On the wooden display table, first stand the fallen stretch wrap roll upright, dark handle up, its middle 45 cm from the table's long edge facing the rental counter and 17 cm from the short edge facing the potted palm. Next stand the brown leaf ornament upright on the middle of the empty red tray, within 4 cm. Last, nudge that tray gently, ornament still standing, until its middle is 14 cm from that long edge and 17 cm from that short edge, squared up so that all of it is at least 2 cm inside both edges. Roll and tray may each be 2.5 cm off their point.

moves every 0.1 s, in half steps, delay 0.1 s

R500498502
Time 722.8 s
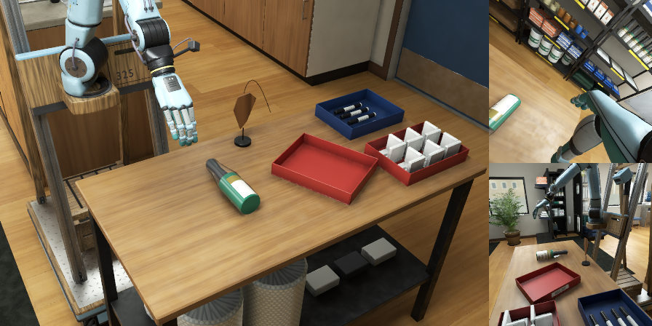C536 R470684527500600500554500416096t515488623i521606624m504606625r487607622l472604602e407582615

R518498496500490500500
R544500486500476500500e522508469
R572502476500460500500e538516451
R598506472500446500500e550524430
R617514474500436498500e553532415
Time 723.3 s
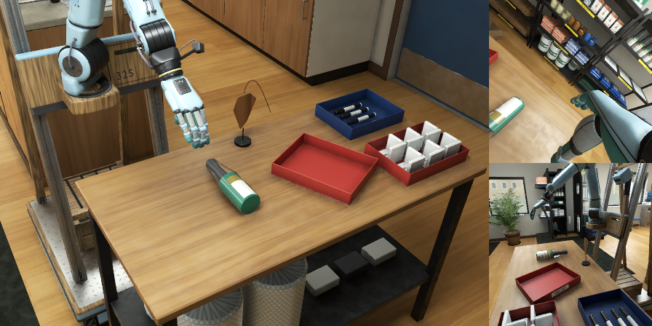C536 R478685524499600500566501425096t515488623i521606624m504606625r487607622l472604602e410583611

R625526483500430498500e550540401
R623542501500426498500
R605564530500424498500
R580580558502424498500
R547590582502426498500
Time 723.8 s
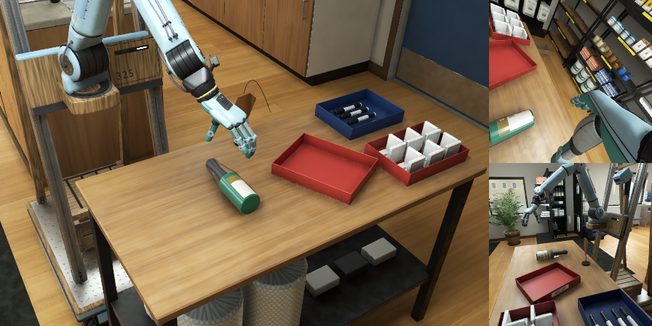C536 R503694524499600500595501468096t515488623i521606624m504606625r487607622l472604602e421591592

R521594594502426498500
R498596601500426498500
R487600597500426498500
R482606586500426498500e518546435
R484610567502432500500
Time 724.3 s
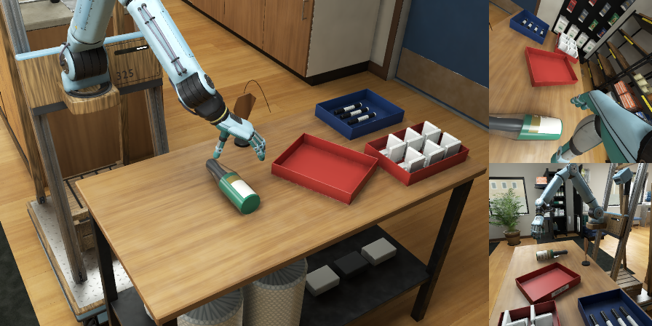C536 R506715543500600499598500522096t515488623i521606624m504606625r487607622l472604602e423598577

R489602543502446500500
R493582522502462500500
R496548509
hold
hold
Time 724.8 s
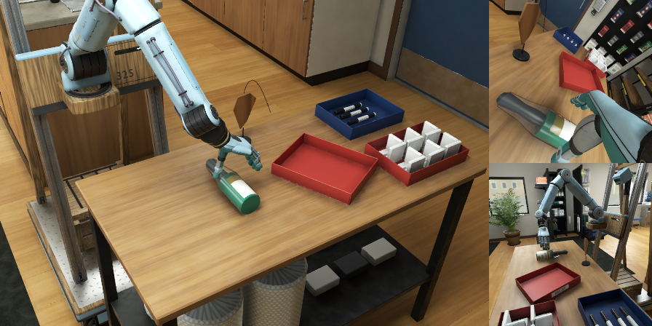C536 R504733550500600501586500552096t515488623i521606624m504606625r487607622l472604602e428609565

hold
hold
hold
R498496502
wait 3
R498522502t500502501i500498501m500498500r500498500l500498501
R500546502t500505501i500495501m500495500r500495500l500497502
R500574502500498500500t500504501m500495500r500495500
R500582502t500504501i500495500m500495500r500495500e521556456
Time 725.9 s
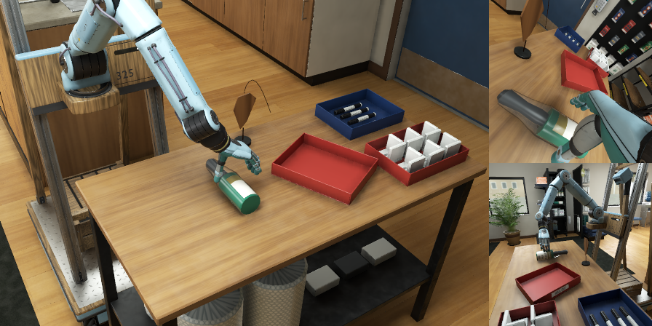C536 R504738550500600501586500552096t515491624i521602625m504603625r488603622l472602603e429612563

R498578502t500506500i500495500m500495500r500495500l500497502
R498562502i500495500m500495500r500495500l500496502
R498538502t500504500i500495500m500495500r500495500
Rt500505500i500495500m500495500r500495500
Rt500505500i500495500m500495500r500495500l501498501
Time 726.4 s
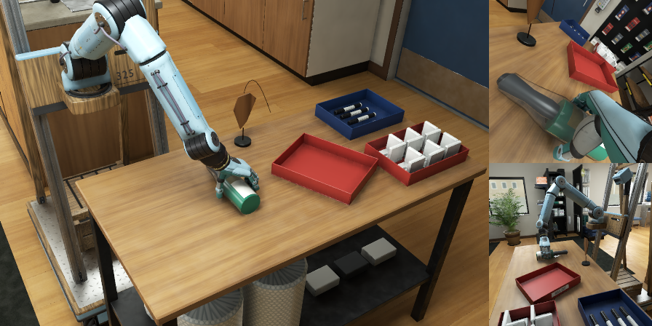C536 R504751550500600501585500553081t515498624i521594625m504595625r488595622l472598606e432622555

Rt500505500i500495500m500495500r500495500
Rt500505500i500495500m500495500r500495500l500498501
Rt500505500i500495500m500495500r500495500l500496502
Ri500495500m500495500r500495500
Rt500504500i500495500m500495500r500495500l500496502
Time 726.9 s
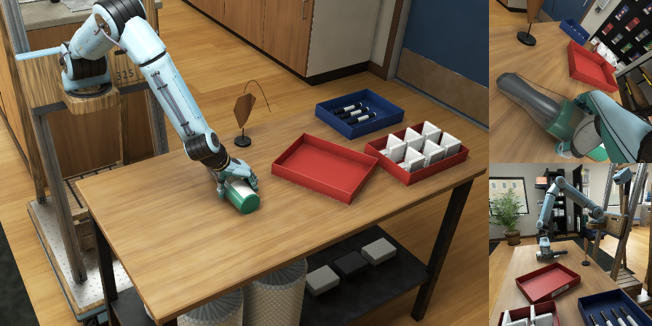C536 R504752550500600500585500553066t515506624i521586625m504588625r488588622l472594607e432622554

Rt500499500i500495500m500495500r500495500l500496501
Ri500501500m500495500r500501500l500496501
Ri500501500m500495500r500501500l500496500
Rt500503500i500498500m500499500r500499500l500498499
Rt500518499i500490499m500497499l499497499
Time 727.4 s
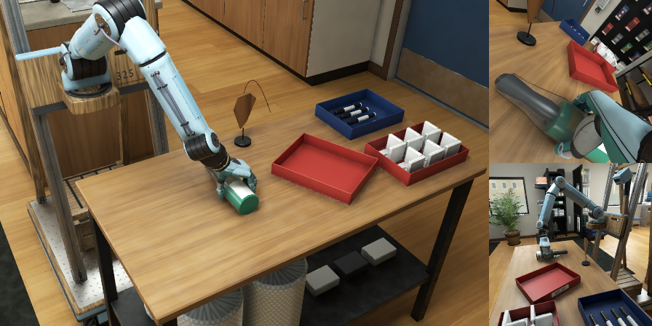C536 R504752550500600500585500553064t515504624i521584625m504582625r488586622l473584611e432622554

Rt501532496i500483498m500493498r500496500l499495499
Rt502538493i500481497m500490498r500495500
Rl500498500
Rt501538493i500479497m500488498r500495499l501498500
R498486502
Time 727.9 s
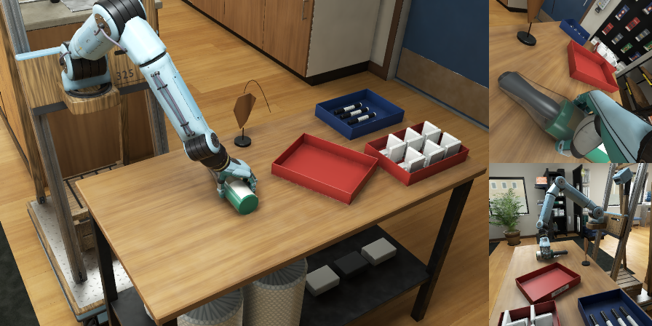C536 R504752550500600500585500553058t517508624i521581625m504582625r487583622l472582609e432623554

R498464500504502499500l501497500
R495444495512508497500t500538492
R490432482525518494500
R485432469539528491500
R480438455547534490500e448502468
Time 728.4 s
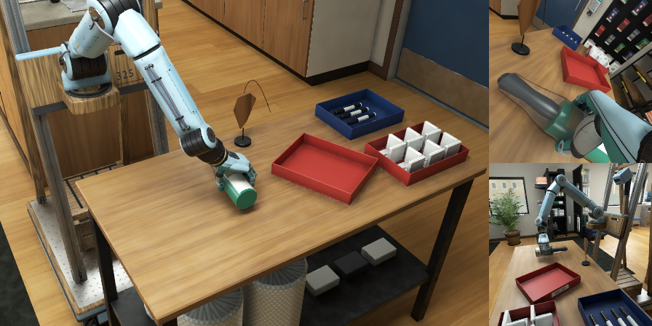C536 R503743549502600509588494547058t516508624i521581625m504581625r487582621l473582609e429619555

R476446448551536489500
R475456442551536489500
R472464439551536489500
R469472435551536489500
R467476436551536489500
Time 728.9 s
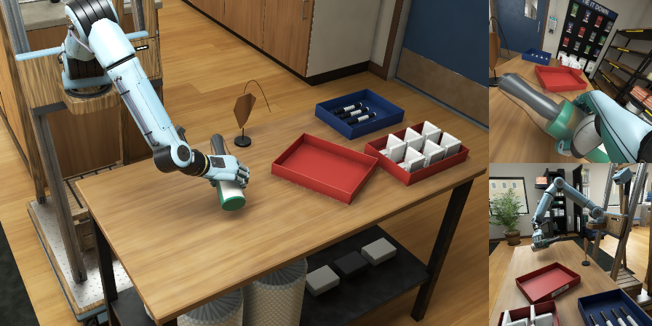C536 R499733538517589542595474516058t516508624i521581625m504581625r487582621l473582609e418622547

R469480433548538487500
R469484435548538487500
R467488434551538489500
R467490434551536489500t499538492m501489498l500497500
R467490436551536489500e455546465
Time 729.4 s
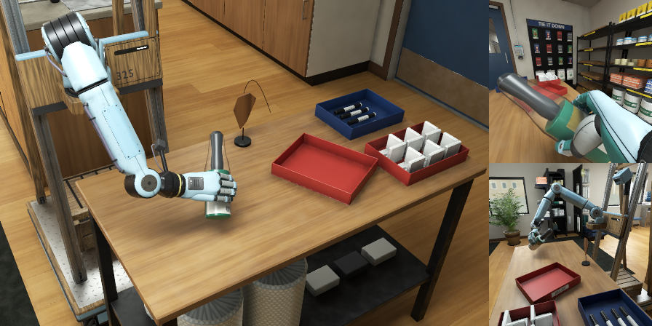C536 R493729525539566564592467478058t516508624i521581625m504581625r487582621l473582609e406631536

R467490436548536487500
R468492437551536489500
R466494438551538489500
R466496438551538489500i499480497l500495501
R468498439548538487500
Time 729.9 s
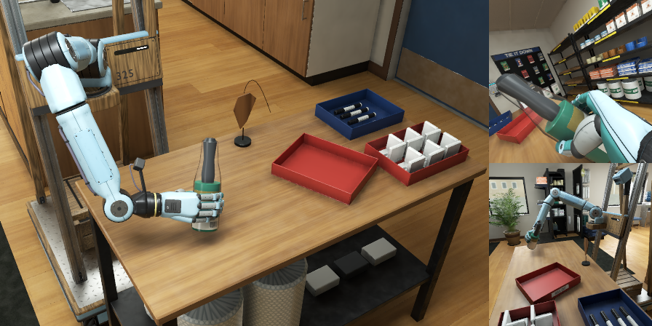C536 R487727511562536569578474443058t515507624i521580625m504581625r487582621l473582609e395641529

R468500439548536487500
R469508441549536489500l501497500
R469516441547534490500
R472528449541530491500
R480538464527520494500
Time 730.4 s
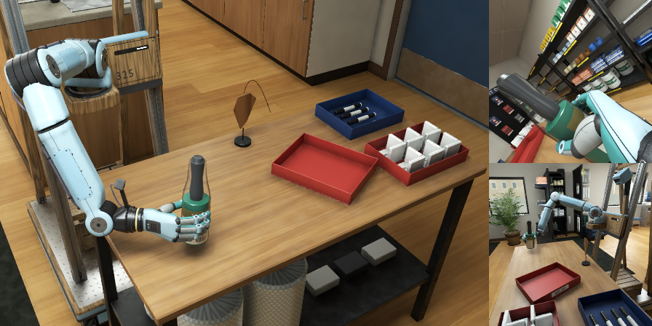C536 R481728497581507558558494419058t515508624i520580625m504581625r487582621l473582609e385649525

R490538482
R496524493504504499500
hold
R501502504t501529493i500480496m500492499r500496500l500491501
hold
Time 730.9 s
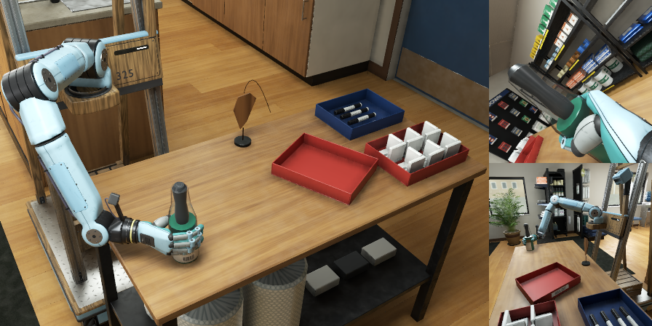C536 R479734493585500553553500415037t515520622i520574624m505570623r487578621l473583608e382657523

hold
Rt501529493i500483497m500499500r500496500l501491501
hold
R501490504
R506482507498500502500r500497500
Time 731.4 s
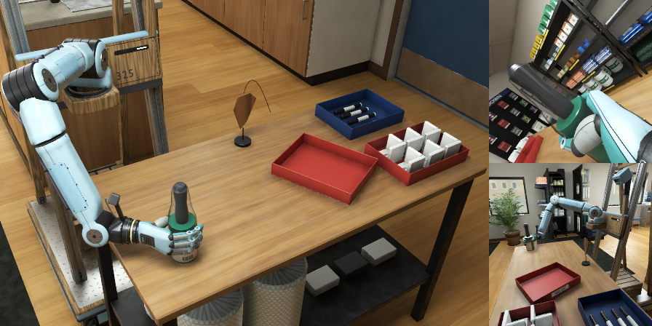C536 R479734493585500553553500415034t515519623i520572624m504566623r487573621l473580609e382657523

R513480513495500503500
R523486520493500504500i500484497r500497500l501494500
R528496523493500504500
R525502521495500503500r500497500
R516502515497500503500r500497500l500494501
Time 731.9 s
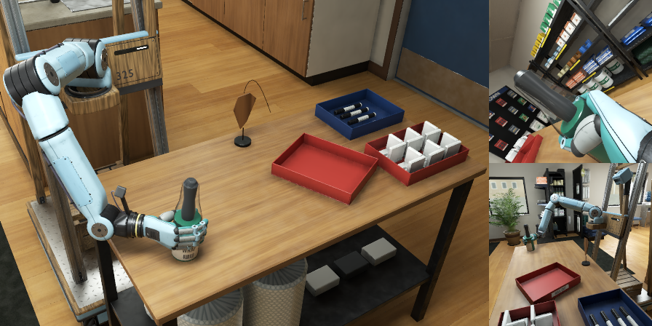C536 R483732495585504552552498415035t515519623i520572623m504566623r488569621l474578609e384654524

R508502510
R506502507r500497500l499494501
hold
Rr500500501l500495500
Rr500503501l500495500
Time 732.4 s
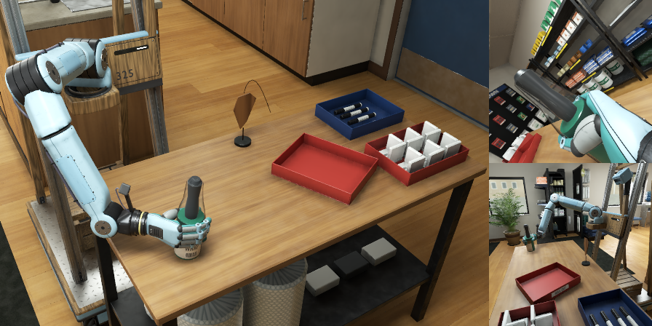C536 R484732497585506552553497415035t516519623i521571623m504566623r488566621l473578609e385653524

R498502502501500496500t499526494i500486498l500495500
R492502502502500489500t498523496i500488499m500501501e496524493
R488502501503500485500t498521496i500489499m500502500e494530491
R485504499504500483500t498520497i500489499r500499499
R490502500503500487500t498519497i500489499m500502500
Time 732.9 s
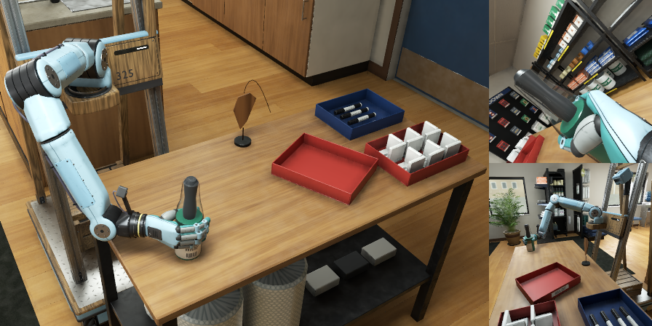C536 R483732497585501552552495415037t516518623i521573624m504567623r488568622l473577609e384655523

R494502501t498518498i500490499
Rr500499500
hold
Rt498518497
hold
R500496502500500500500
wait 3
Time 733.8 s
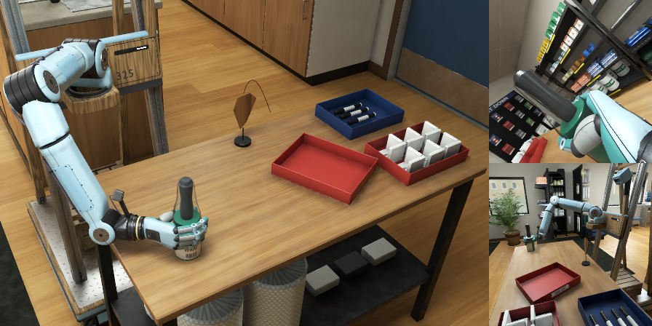C536 R482732496585497552552493415038t515517623i521572624m504568623r488567621l473577609e383658523

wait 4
Rt499516498i500492499r500501500
Rt499507500i500496500l500498500
Rt500499500i500501500r500501500l500501500
Rm500501500
Rt500501500l500501500
Rt500501500i500501500m500502500r500501500l500501500
Rt500501500i500501500m500503500r500502500l500502500
Rt500496500i500506500m500507500r500507500l500507500
Rt500491501i500512501m500514501r500513500l500511500
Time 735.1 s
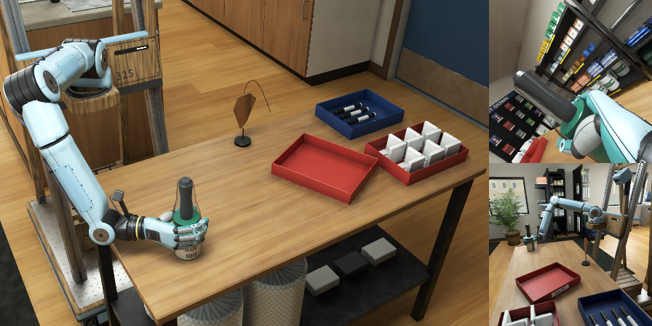C536 R482732496585497552552493415045t515513623i521575624m504570624r488569621l473580609e383658523

Rt500486501i500517501m500517502r500518500l500512499
Rt500487500i500515500m500516501r500517501
Rt500489500i500510500m500513500r500516500l500507497
Ri500506500m500510500r500512500l500508496
Rl499506497
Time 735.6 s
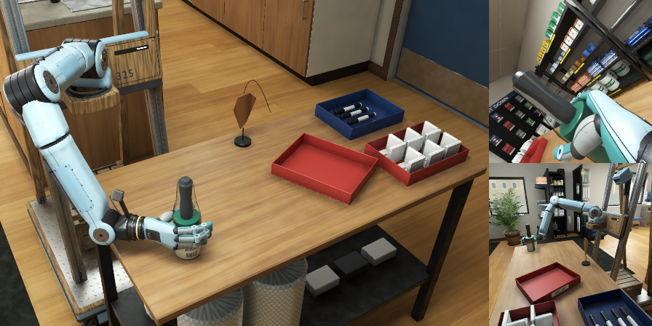C536 R482732496585497552552493415082t515497624i521595625m504592625r488592622l473594607e383658523

Rt500500501l499503499
hold
Rt500502500
hold
hold
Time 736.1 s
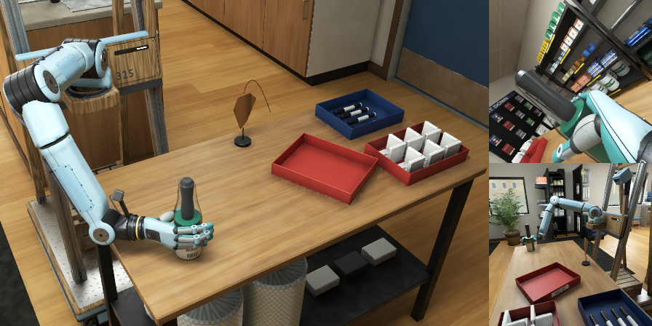C536 R482732496585497552552493415089t515494625i521598625m504598625r488599622l472599605e383658523

hold
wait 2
R482498492
R460496478502500500500
R434490461
R420486452
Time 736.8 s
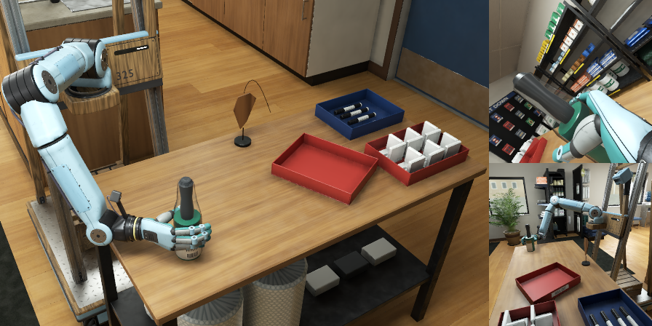C536 R479732495585497552552493415088t515495624i521598625m504598625r488599622l472599605e382658523

R415484449
R424486453
R448488470
hold
hold
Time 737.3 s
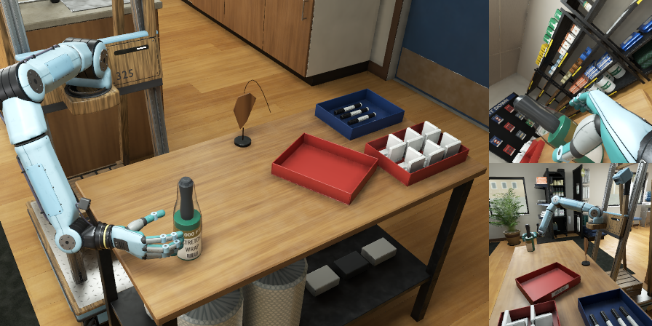C536 R464729485585496552552494415088t515495624i521598625m504598625r488599622l472599605e374657523

hold
hold
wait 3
R503496503
hold
hold
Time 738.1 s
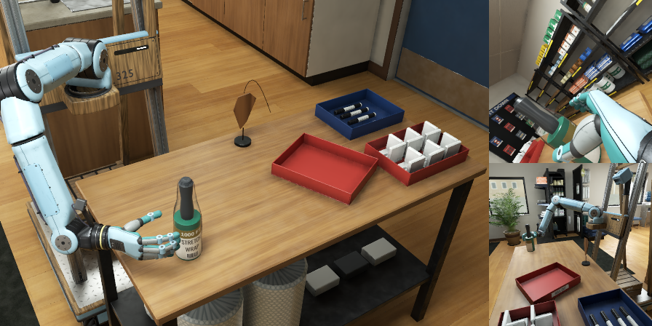C536 R463729484585496552552494415088t515495624i521598625m504598625r488599622l472599605e373657523

hold
R492472500494496499500t500503500i500498500m500498500r500499500
R482442502486490501500t500506500i500494500m500495500r500495500l500497501
R473410516470478503500t500509500i500491500m500492500r500492500l500494503e501430522
R470394539456466504500t500510500i500490500m500490500r500490500l500493503
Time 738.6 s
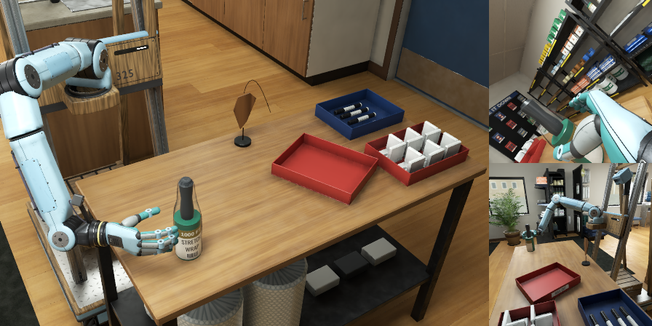C536 R461724485583499555555490417080t515500624i521594625m504595625r488596622l472597606e373655524

R472392568447458503500t500511500i500490500m500489500r500489500l500494503
R475398592444454504500t500511500i500490500m500489500r500489500l500492502
R479408607442454505500t500511500i500489500m500489500r500489500l500491501
R481416617442454505500t500504500i500498500m500499500r500494500l500491500
R484422622442454505500t500498500i500499500m500499500r500499500l500500499
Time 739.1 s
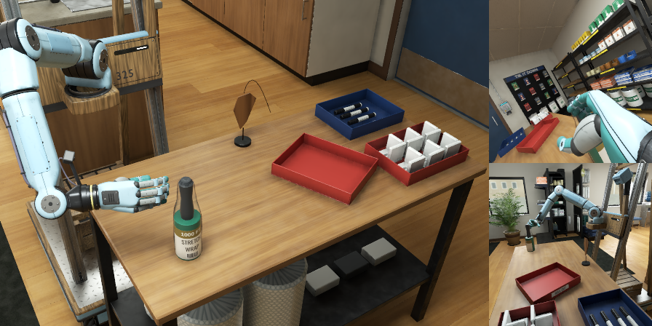C536 R455704501563527573577465446047t515516624i521578625m504578625r488579622l473583610e374634533

R485424626442452505500t500499500i500498500m500498500r500499500l500504499
R487426628442452505500i500499500m500499500r500498500l500501500
R488426630442452505500t501509499i500496499m500498499l500495500e531388602
R492430633442452505500t500501500i500499500m500499500l500499500
R499432635442452505500t500500501m499500500l500498500
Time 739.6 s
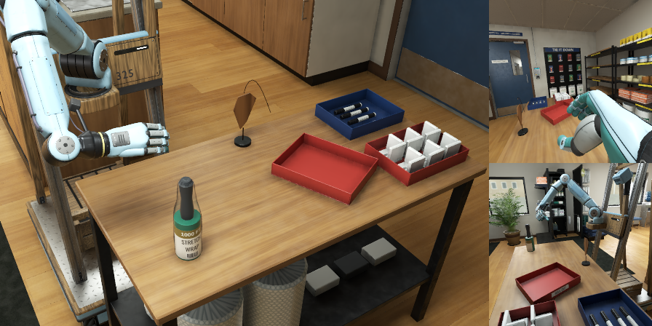C536 R451690527537561570589455493043t515518624i521576625m504577625r488577622l472581610e377610550

R506438638442452505500t500506499i500496500m500498500l500497500
R513442641442452505500t500501500i500499500m500499500l500500499
R521448643442454505500t500505499i500498500m500498500l500498500
R528454643442454505500t500497500i500502500
R534460644442454505500
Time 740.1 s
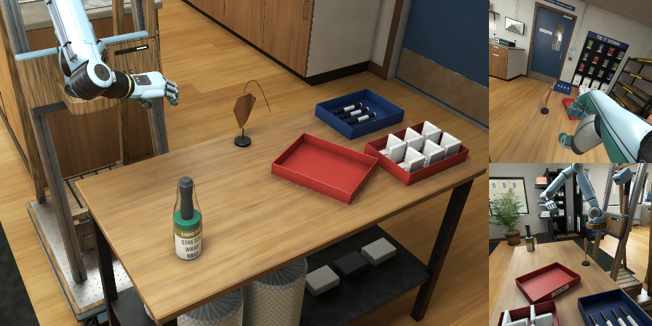C536 R452678555513588546585466541039t515521624i521574625m504576625r488576622l472580609e385589580

R538466643442454505500l500499500
R544472642442454505500
R549476641446452504500
R556482635459446501500
R563490629475438499500
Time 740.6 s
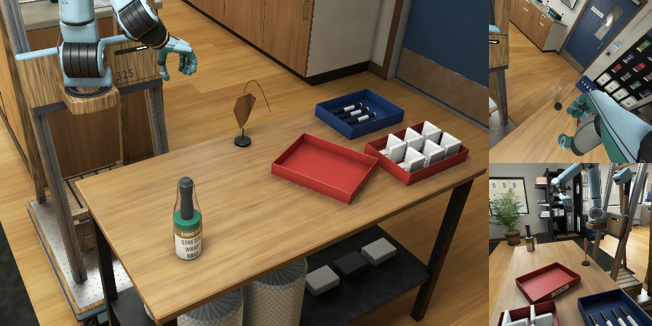C536 R463672587500600504561497579042t515518624i521575625m504575625r488576622l472578609e391579622

R571500619489432498500
R582510611498428498500
R593522598502426498500
R601532586502426500500
R609542574502426500500
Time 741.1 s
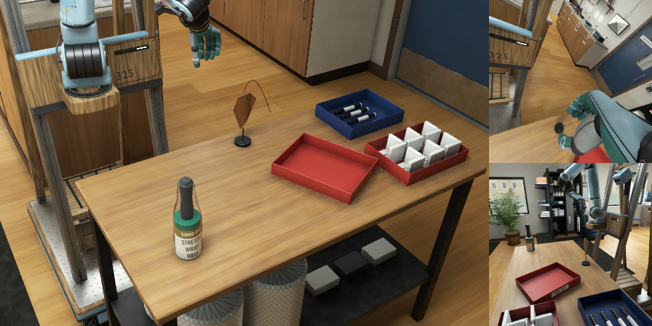C536 R478674607500600499518501598042t515518624i521575625m504575625r488576622l472578609e396580612

R611550566502426500500
R609562558502428498500
R603574551500428498500
R590590544500428498500
R571600535500432500500
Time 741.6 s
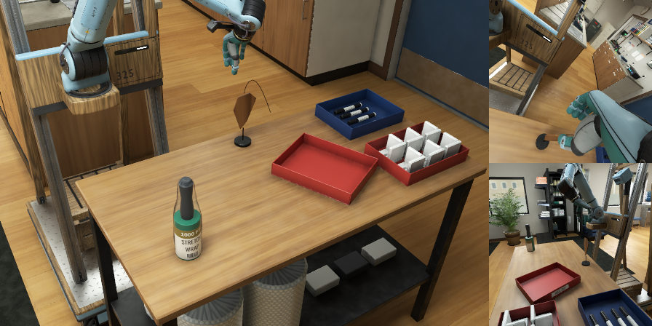C536 R502687620500600500463500593042t515518624i521575625m504575625r488576622l472578609e425596585

R544596523500450500500
R521580514500468498500
R505548505
hold
R498504500
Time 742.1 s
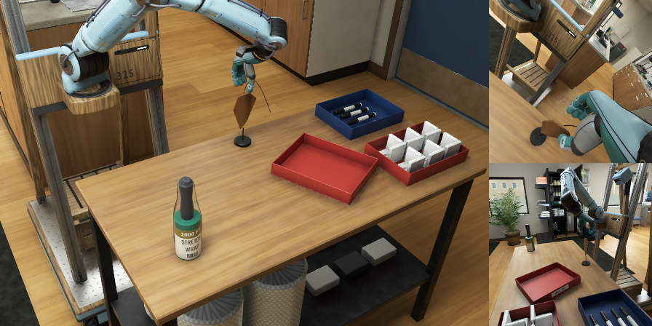C536 R509704624500600500438500578042t515518624i521576625m504575625r488576622l472578609e447612580

R498500500500500500500
hold
R498498502
R498512502t500503500i500497500m500497500r500496500l500497500
R500540502t500504500i500496500m500495500r500495500l500495500
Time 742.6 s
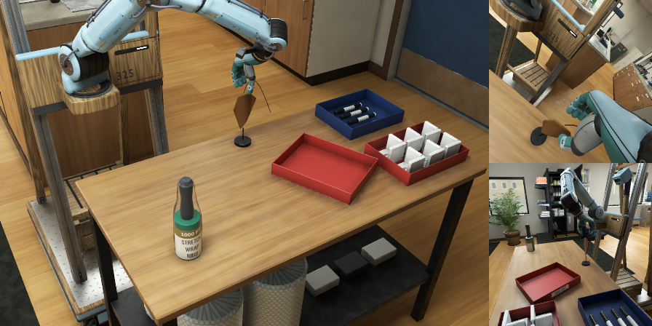C536 R509705624500600500438500578042t515518624i521575625m504575625r488576622l472578609e448613580

R500562500i500496500r500495500
R498570500t500503500i500496500m500495500r500495500l500495500
R498554500t500503500i500496500m500495500r500495500l500495500
R498532502i500496500m500495500r500495500l500495500
Rt500503500i500496500m500495500r500495500l500495500
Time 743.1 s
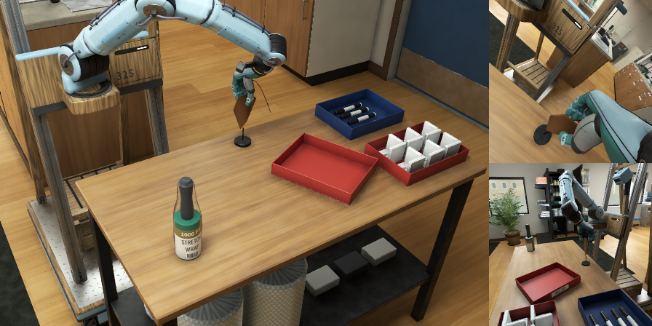C536 R510716624500600500438500578030t516523624i521569625m504567625r488568622l472570609e452618578

R498502500t499503500i500496500m500495500r500495500l500495500
Rt499503500i500496500m500495500r500495500l500495500
Rt500503500i500496500m500495500r500495500l500494500
Rt500504500i500496500m500495500r500495500l500494500
Rt500504500i500496500m500495500r500495500l500494500
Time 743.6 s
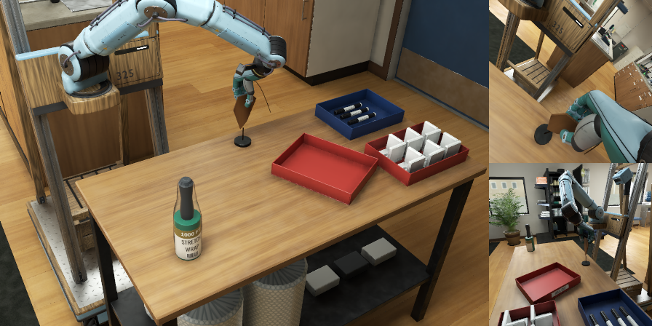C536 R510717624500600500438500578019t515527624i521563625m504559625r488560622l472562609e452619578

Rt500504500i500496500m500495500r500495500l500494500
Rt500504500i500495500m500495500r500495500l500494500
R496498501t500504500i500495500m500495500r500495500
Rt500504500i500495500r500496500
Rt500504500i500495500
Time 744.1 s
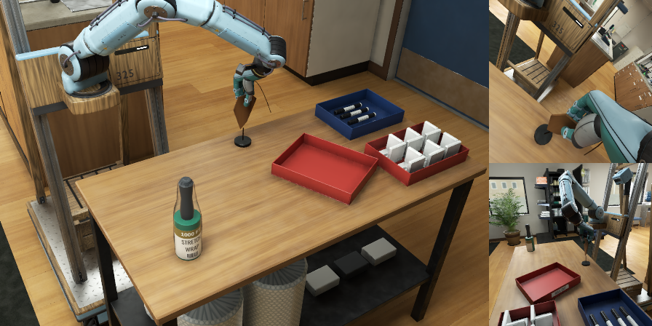C536 R509717624500600500438500578006t515533624i521556625m504552626r488553622l472553609e452619578

Rt500504500i500495500
hold
Rt500506498i500497498m500498499r500496500l500496500
Rt501512496i500494497m500496498
R498494500t502517494i499492496m501494497
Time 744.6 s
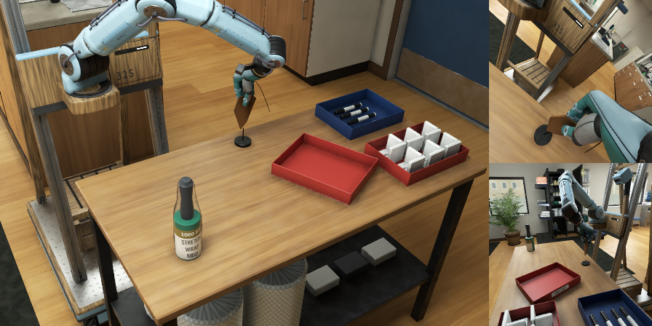C536 R509717624500600500438500578001t515536624i521552626m504551625r488549622l472551610e452618578

R498474500500502500500r500497498
R502448500500506500500i499490496
R517422492500518500500m500494497
R535406482500530500500r500499500
R561410468498538500500m500495498
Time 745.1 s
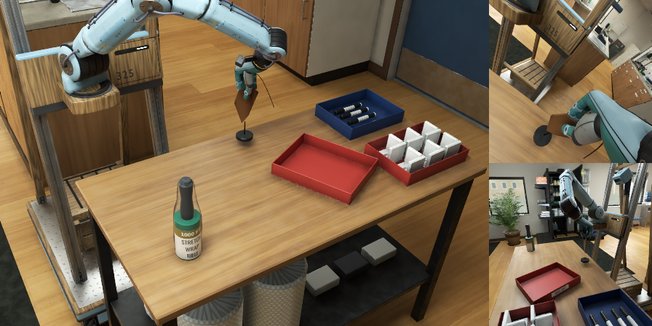C536 R511709623500600500443500582000t516538624i521553625m504550625r487547621l472549609e449615578

R582426455498542498500
R599452445500544500500
R608470441500544498500
R613484438500544500500
R613492438498542498500
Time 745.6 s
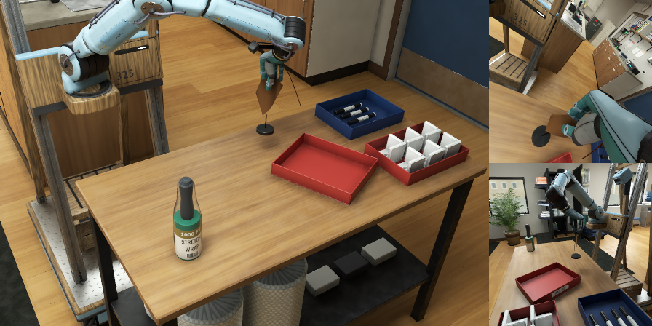C536 R530696612500600500471500596000t516538624i521553625m504550625r487547622l472549609e451617578

R615498436498542498500
R613500438498544498500t500516494
R613502438498544498500
R613508438498544498500
R611522439500544498500
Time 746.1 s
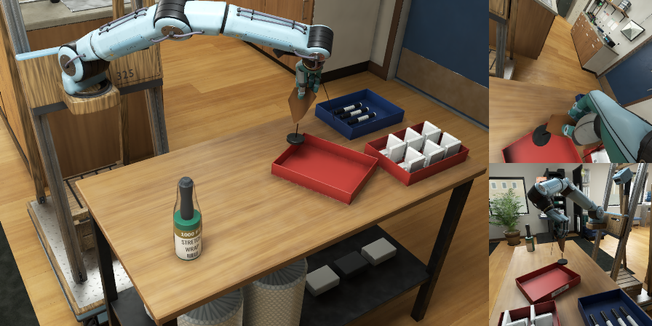C536 R555696598499600499502501600000t516538624i521553625m504550625r487547622l472549609e463631578

R606538442500544498500
R586560452498540498500
R563576468498536498500
R537576482498526498500
R516562490
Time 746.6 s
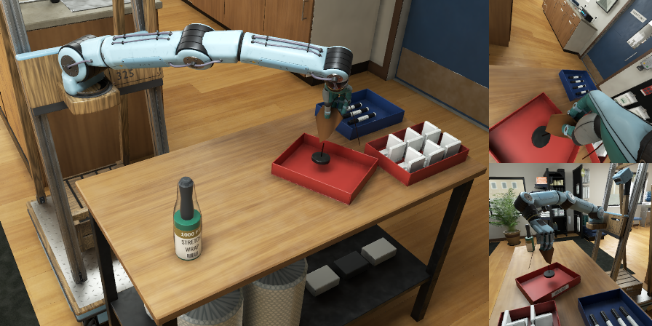C536 R574708588499600499532502595000t516538624i521553625m504550625r487547622l472549609e477654583

R503536497
R498514498500502500500
R498502500
hold
hold
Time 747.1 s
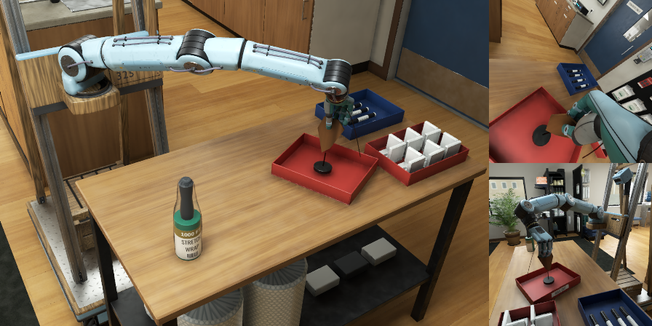C536 R576714587499600499536502593000t516538624i521553625m504550625r487547622l472549609e477657582

hold
R496498501500500498500
R496502499502500498500
R493504497503500495500
R493506497505500495500t499515494m500494497
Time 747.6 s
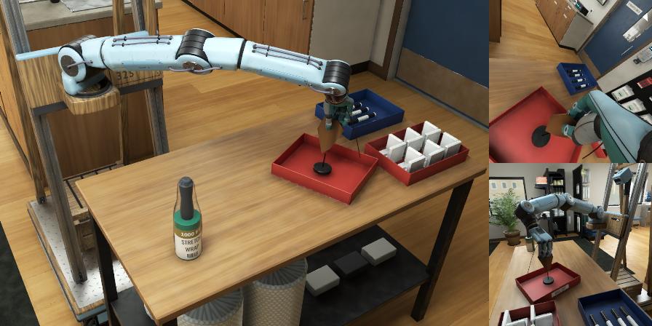C536 R575715587500600499536501593000t516538624i521553625m504550625r487547622l472549609e477657581

R493508497505500495500
R495508497
R496510501
R498510502
R498496500
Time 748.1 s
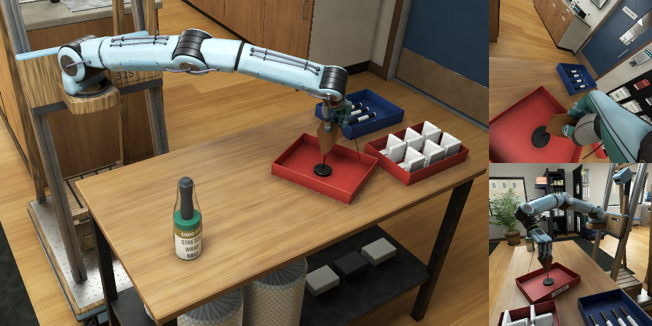C536 R575717586502600502536498593000t515537624i521552625m503549625r487547622l472549609e475656578

hold
hold
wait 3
Rt499512496i500493497m501496498
R497494503t500504499i500498499m500499499
Rt500499500i500501500m500501500r500501500
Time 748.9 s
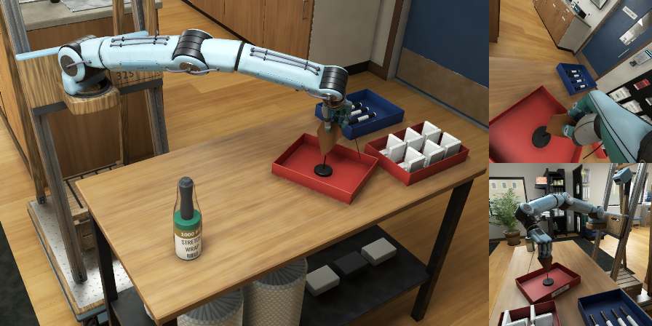C536 R575717586502600502536498593000t515537624i521553625m503549625r487547622l472549609e475656578

R498490502l500501500
R498476500t500499500i500501500m500501500r500502500l500502500
R497454503m500501500
R493424506t500498500i500503500m500503500r500503500l500504500
R484404512t500493500i500507500m500508500r500508500l500507500
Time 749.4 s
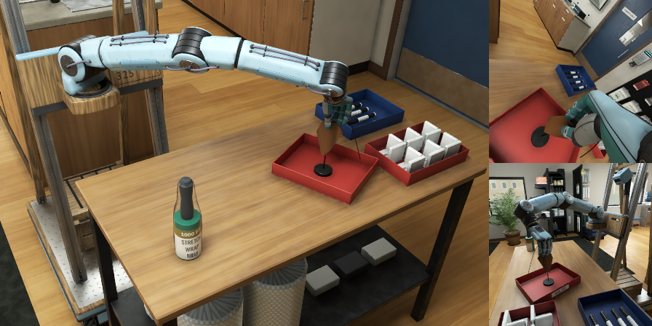C536 R575712586502600502536498593003t515535624i521555625m503551625r487549622l472551609e475655578

R462410525500504500500t500490500i500511500m500513500r500514501l500514500
R439432540498508500500t500489500i500512500m501513500r500515500l500517500
R421482550498514500500t500489500i500512500m501514500r500516500l501515500
R414528556498516500500t500489500i500511500m501513500r501510499l501512500
R425574549500516502500t500488500i500511500m500513500r500514500l500512500
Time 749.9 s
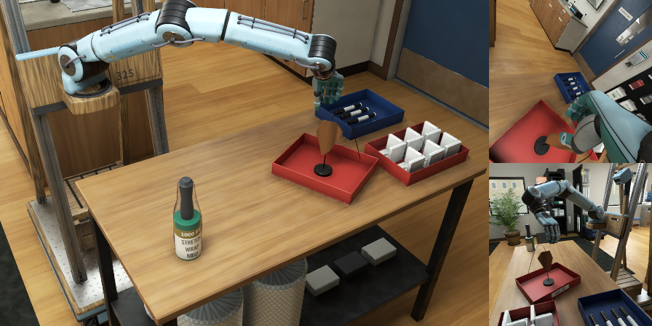C536 R565699593502600501541499591034t515521624i521570625m504569625r487568622l472571609e465635577

R439598540500516502500t500488500i500511500m500512500r500513500l500512500
R457616528500518502500t500488500i500511500m500511500r500514500l500512500
R471622519498518502500t500488500i500511500m500511500r500512500l500511499
R482624512498516502500t500489500i500511500m500511500r500512500l500509498
R492620508498514500500t500489500i500511500m500511500r500511500l500509496
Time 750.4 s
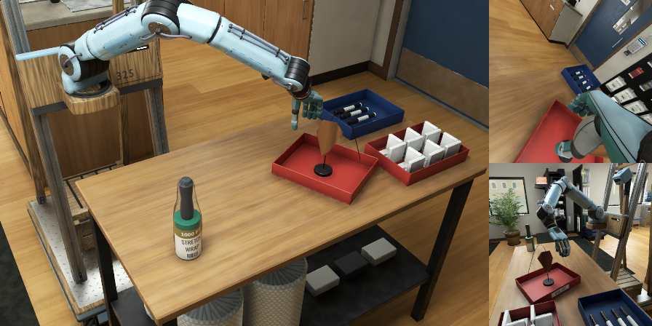C536 R555722600501600500552500585070t515503624i521588625m504588625r487588622l472590609e457628573

R495604503500510500500t500489499i500510500m500511500r500511500l500508496
R497584503t500491499i500507501m500511500r500509500l500509495
R496552501t500494499i500509499m500510500r500508500
R498524500r500507500l500503499
Rr500504500l500501500
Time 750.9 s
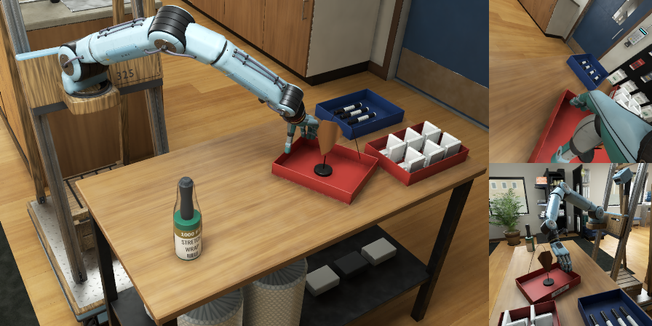C536 R554741600500600500557500582096t515488623i521603625m504605626r487604622l472602603e461637569

hold
Rl500502499
hold
hold
hold
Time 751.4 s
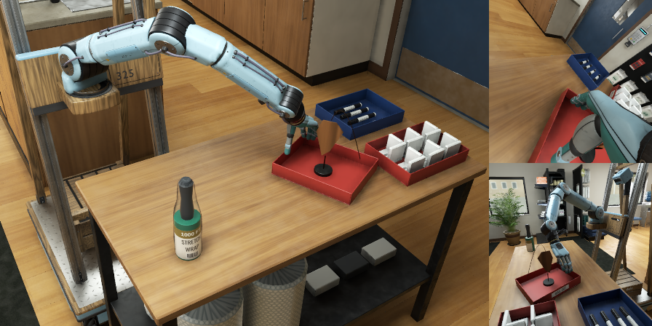C536 R554742600500600500557500582096t515488623i521605624m504607626r487607622l472605602e461638569

R497518503503500497500
R495538503507500494500
R490556502
R489558505
R488548509
R488536509
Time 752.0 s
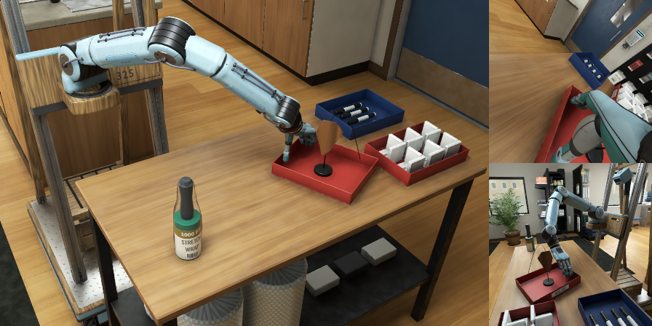C536 R553749601502600503557496582096t515488623i521605624m504607626r487607622l472605602e462644565

R489520506
hold
hold
hold
hold
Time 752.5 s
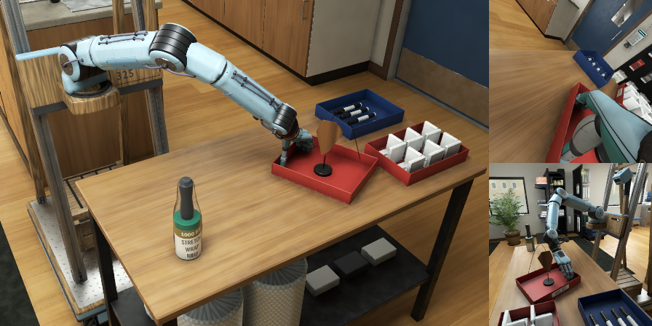C536 R551755602502600503557496582096t515488623i521606624m504607626r487607622l472605602e462647564

hold
R492498502500498500500
R480500504500496500500
R464500506500494500500
R448502507500490500500
R436502508500488498500t501500500i501500500
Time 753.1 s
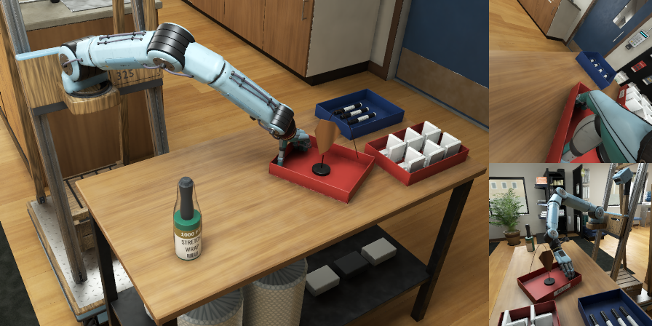C536 R548755602502600503555496583096t515488623i520606624m504607626r487607622l472605602e461646563

R424502511500486500500
R416502508500484500500
R411502507500482500500
R411502503502482500500
R408502502502482500500i501500500
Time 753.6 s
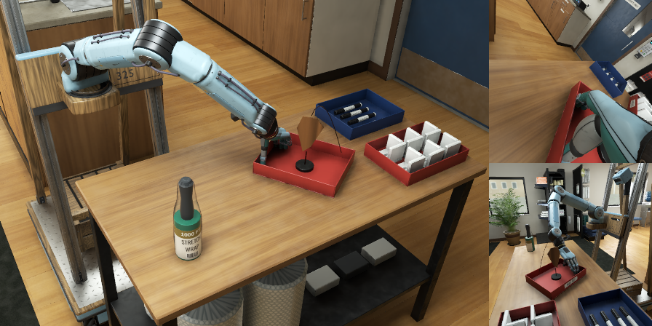C536 R532755604502600503545496589096t514488623i521606624m504607626r487607622l472605602e453642557

R407502498502482500500t502500500
R407502496500480500500
R408502494500480500500
R408502492502482500500
R409502487502482500500
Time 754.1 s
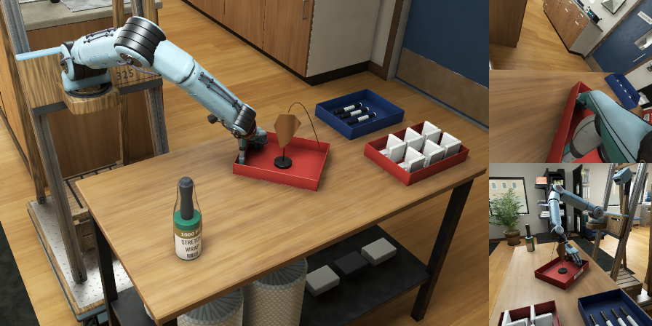C536 R513755603502600503532496595096t515488623i521606624m504607626r487607622l472605602e444638551

R408504483502482500500
R410504481500480500500t503501500
R409502479502480500500t503502500i500499500
R411504477502480502500i500498500
R410504473502482502500t503503501m500499500
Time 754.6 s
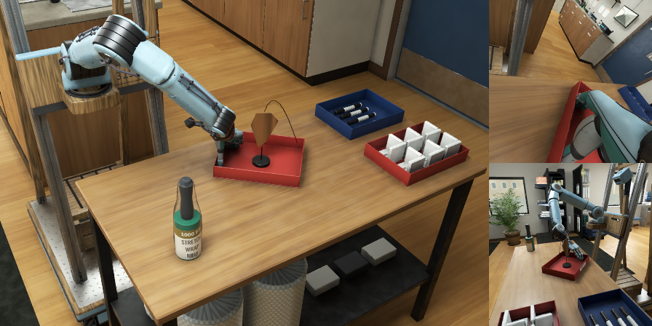C536 R494755600502600503519496598096t515488622i521605624m504607625r487607622l472605602e433636545

R412504470502482502500t503503501i500498501
R413504466502482500500t504504501i500497501
R414504464502480500500i500495502
R414504464502480502500i500495501
R416504461502480502500t504502501i500496501
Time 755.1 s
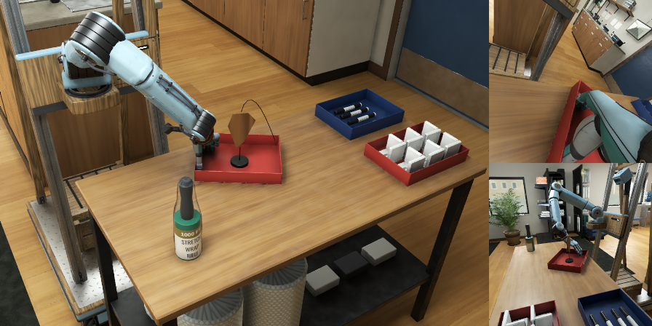C536 R476755593501600503505497600096t514490623i521600626m504606625r487607622l472605602e421633541

R417504459502482502500t505501500
R418504455502482502500
R420504452502482502500
R421504450502482502500t504502501
R423504449502482502500t503502501
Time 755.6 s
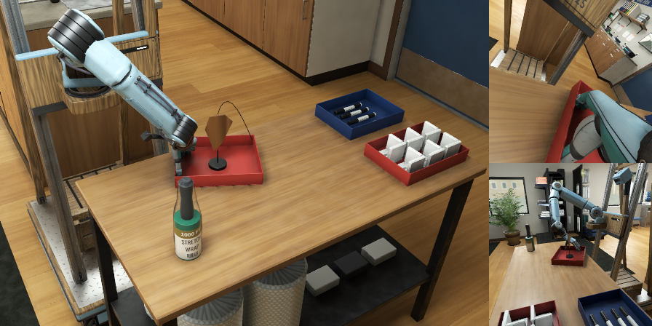C536 R459755584500600503491497600096t516491623i520598626m504606625r487607622l472605602e409630538

R425504447502482502500i501499500
R425504447502482502500
R426504445502482502500i501499500
R426504443502482502500t503501500
R428504442502482502500
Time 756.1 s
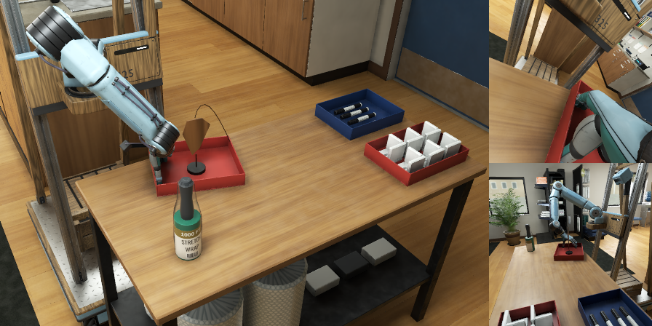C536 R443755573500600503477497597096t516491623i521597626m504606625r487607622l472605602e398629536

R429504440502482502500
R431504437502482502500t503502501
R432504435502484502500i500499501
R434504435502484502500
R438504432502482502500i500498501
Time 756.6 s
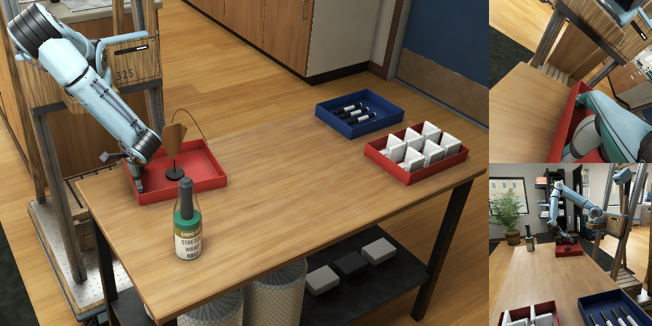C536 R428755561499600503464497593096t516491623i521597627m504606625r487607622l472605602e388628536

R442504431502482502500t503501500i500499500
R448504432502482502500i500500499
R455504436502484502500t502501500i500502499
R463504445502486502500i500503499
R472504455500488502500t502501500
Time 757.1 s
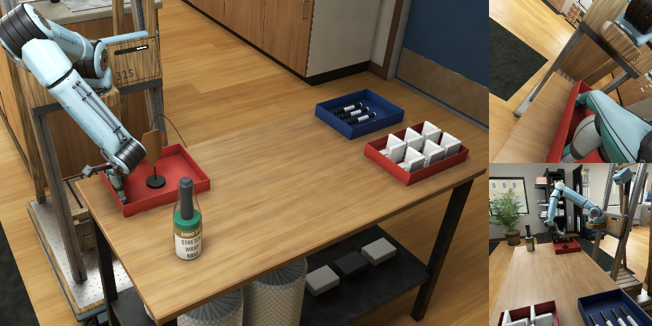C536 R417755547499600503452497588095t516491623i520596626m504606625r487607622l472605602e381628536

R478504466
R487504476502494502500
Ri501500500
Rt503501501
Ri501499501
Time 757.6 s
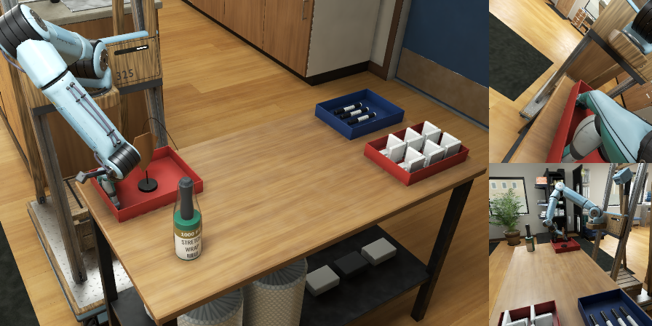C536 R414755541499600503448497585096t515492623i520598626m504606625r487607622l472605602e378628536

hold
Rt503501500i501498500
R500504498i501498500
Ri501500500
Rt503500500i501501500
R500502492503504503500i501501500
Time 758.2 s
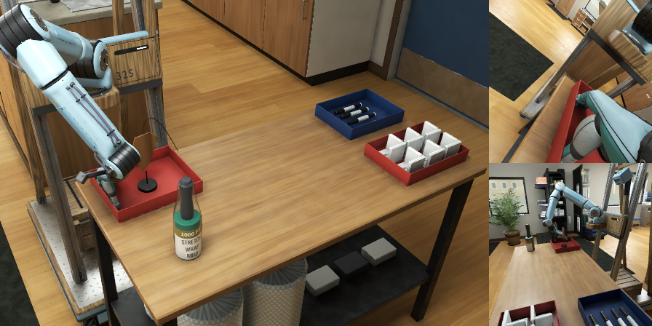C536 R414755541499600503447497585095t516492623i521596626m504606625r487607622l472605602e379628536

R500502484503506505500i500501500
R502504483
Ri500504499
Ri500506498
R499504496502502502500i500507498
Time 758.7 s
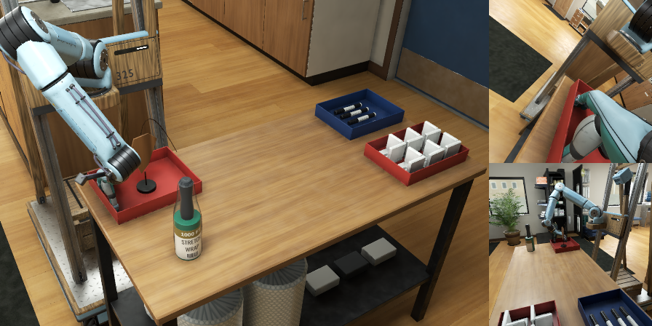C536 R414755539497600504449495586095t515492623i521599626m504606625r487607622l472605602e379629535

hold
hold
hold
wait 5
R504484501
R507460503
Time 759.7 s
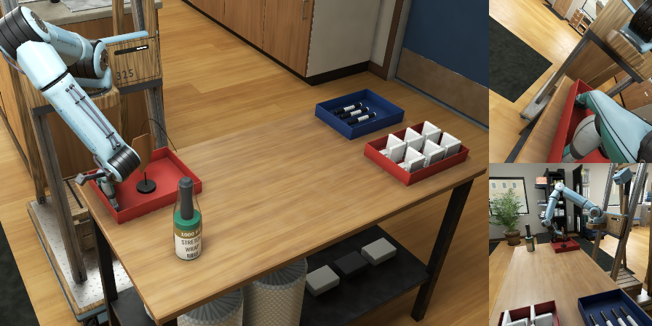C536 R414755539497600504449495586096t515492623i521606624m504606625r487607622l472605602e379629535

R500426500500506502500
R489402494500514500500t499498500
R476392485500526500500t497497500
R465394479500536500500t498497500
R459400474500542500500
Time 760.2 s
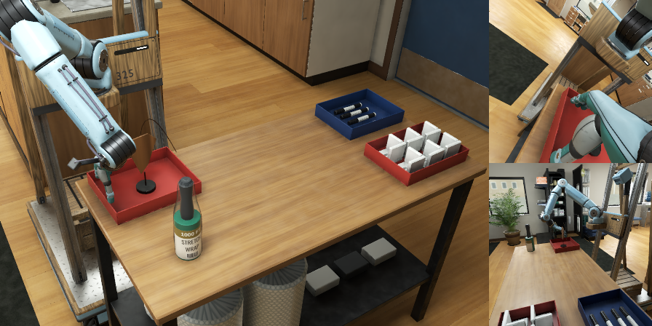C536 R412740538497600504456495590096t517490623i521606624m504606625r487607622l472605602e375619543

R455404471500544500500t499499500
R457414473500540500500
R462428478500534500500
R476452485500522500500
R489476494500512500500
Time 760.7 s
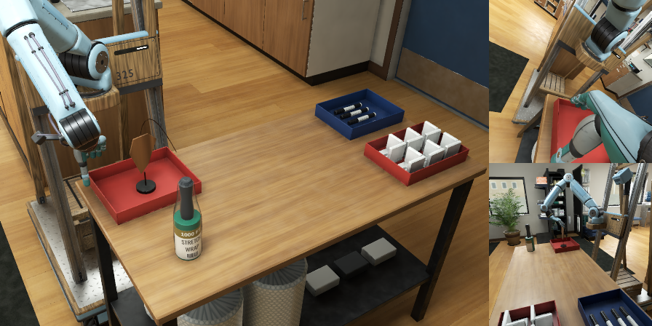C536 R404721532499600505484495599096t515488623i521606624m504606625r487607622l472605602e365608555

hold
hold
hold
hold
hold
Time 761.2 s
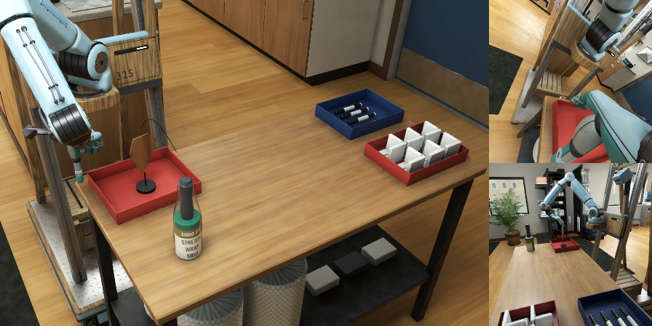C536 R402718531499600505489495599096t515488623i521606624m504606625r487607622l472605602e364607557

hold
hold
hold
hold
hold
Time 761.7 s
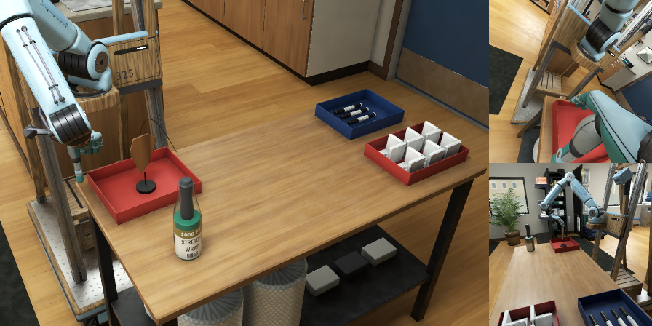C536 R402718531499600505489495599096t515488623i521606624m504606625r487607622l472605602e364607557

done
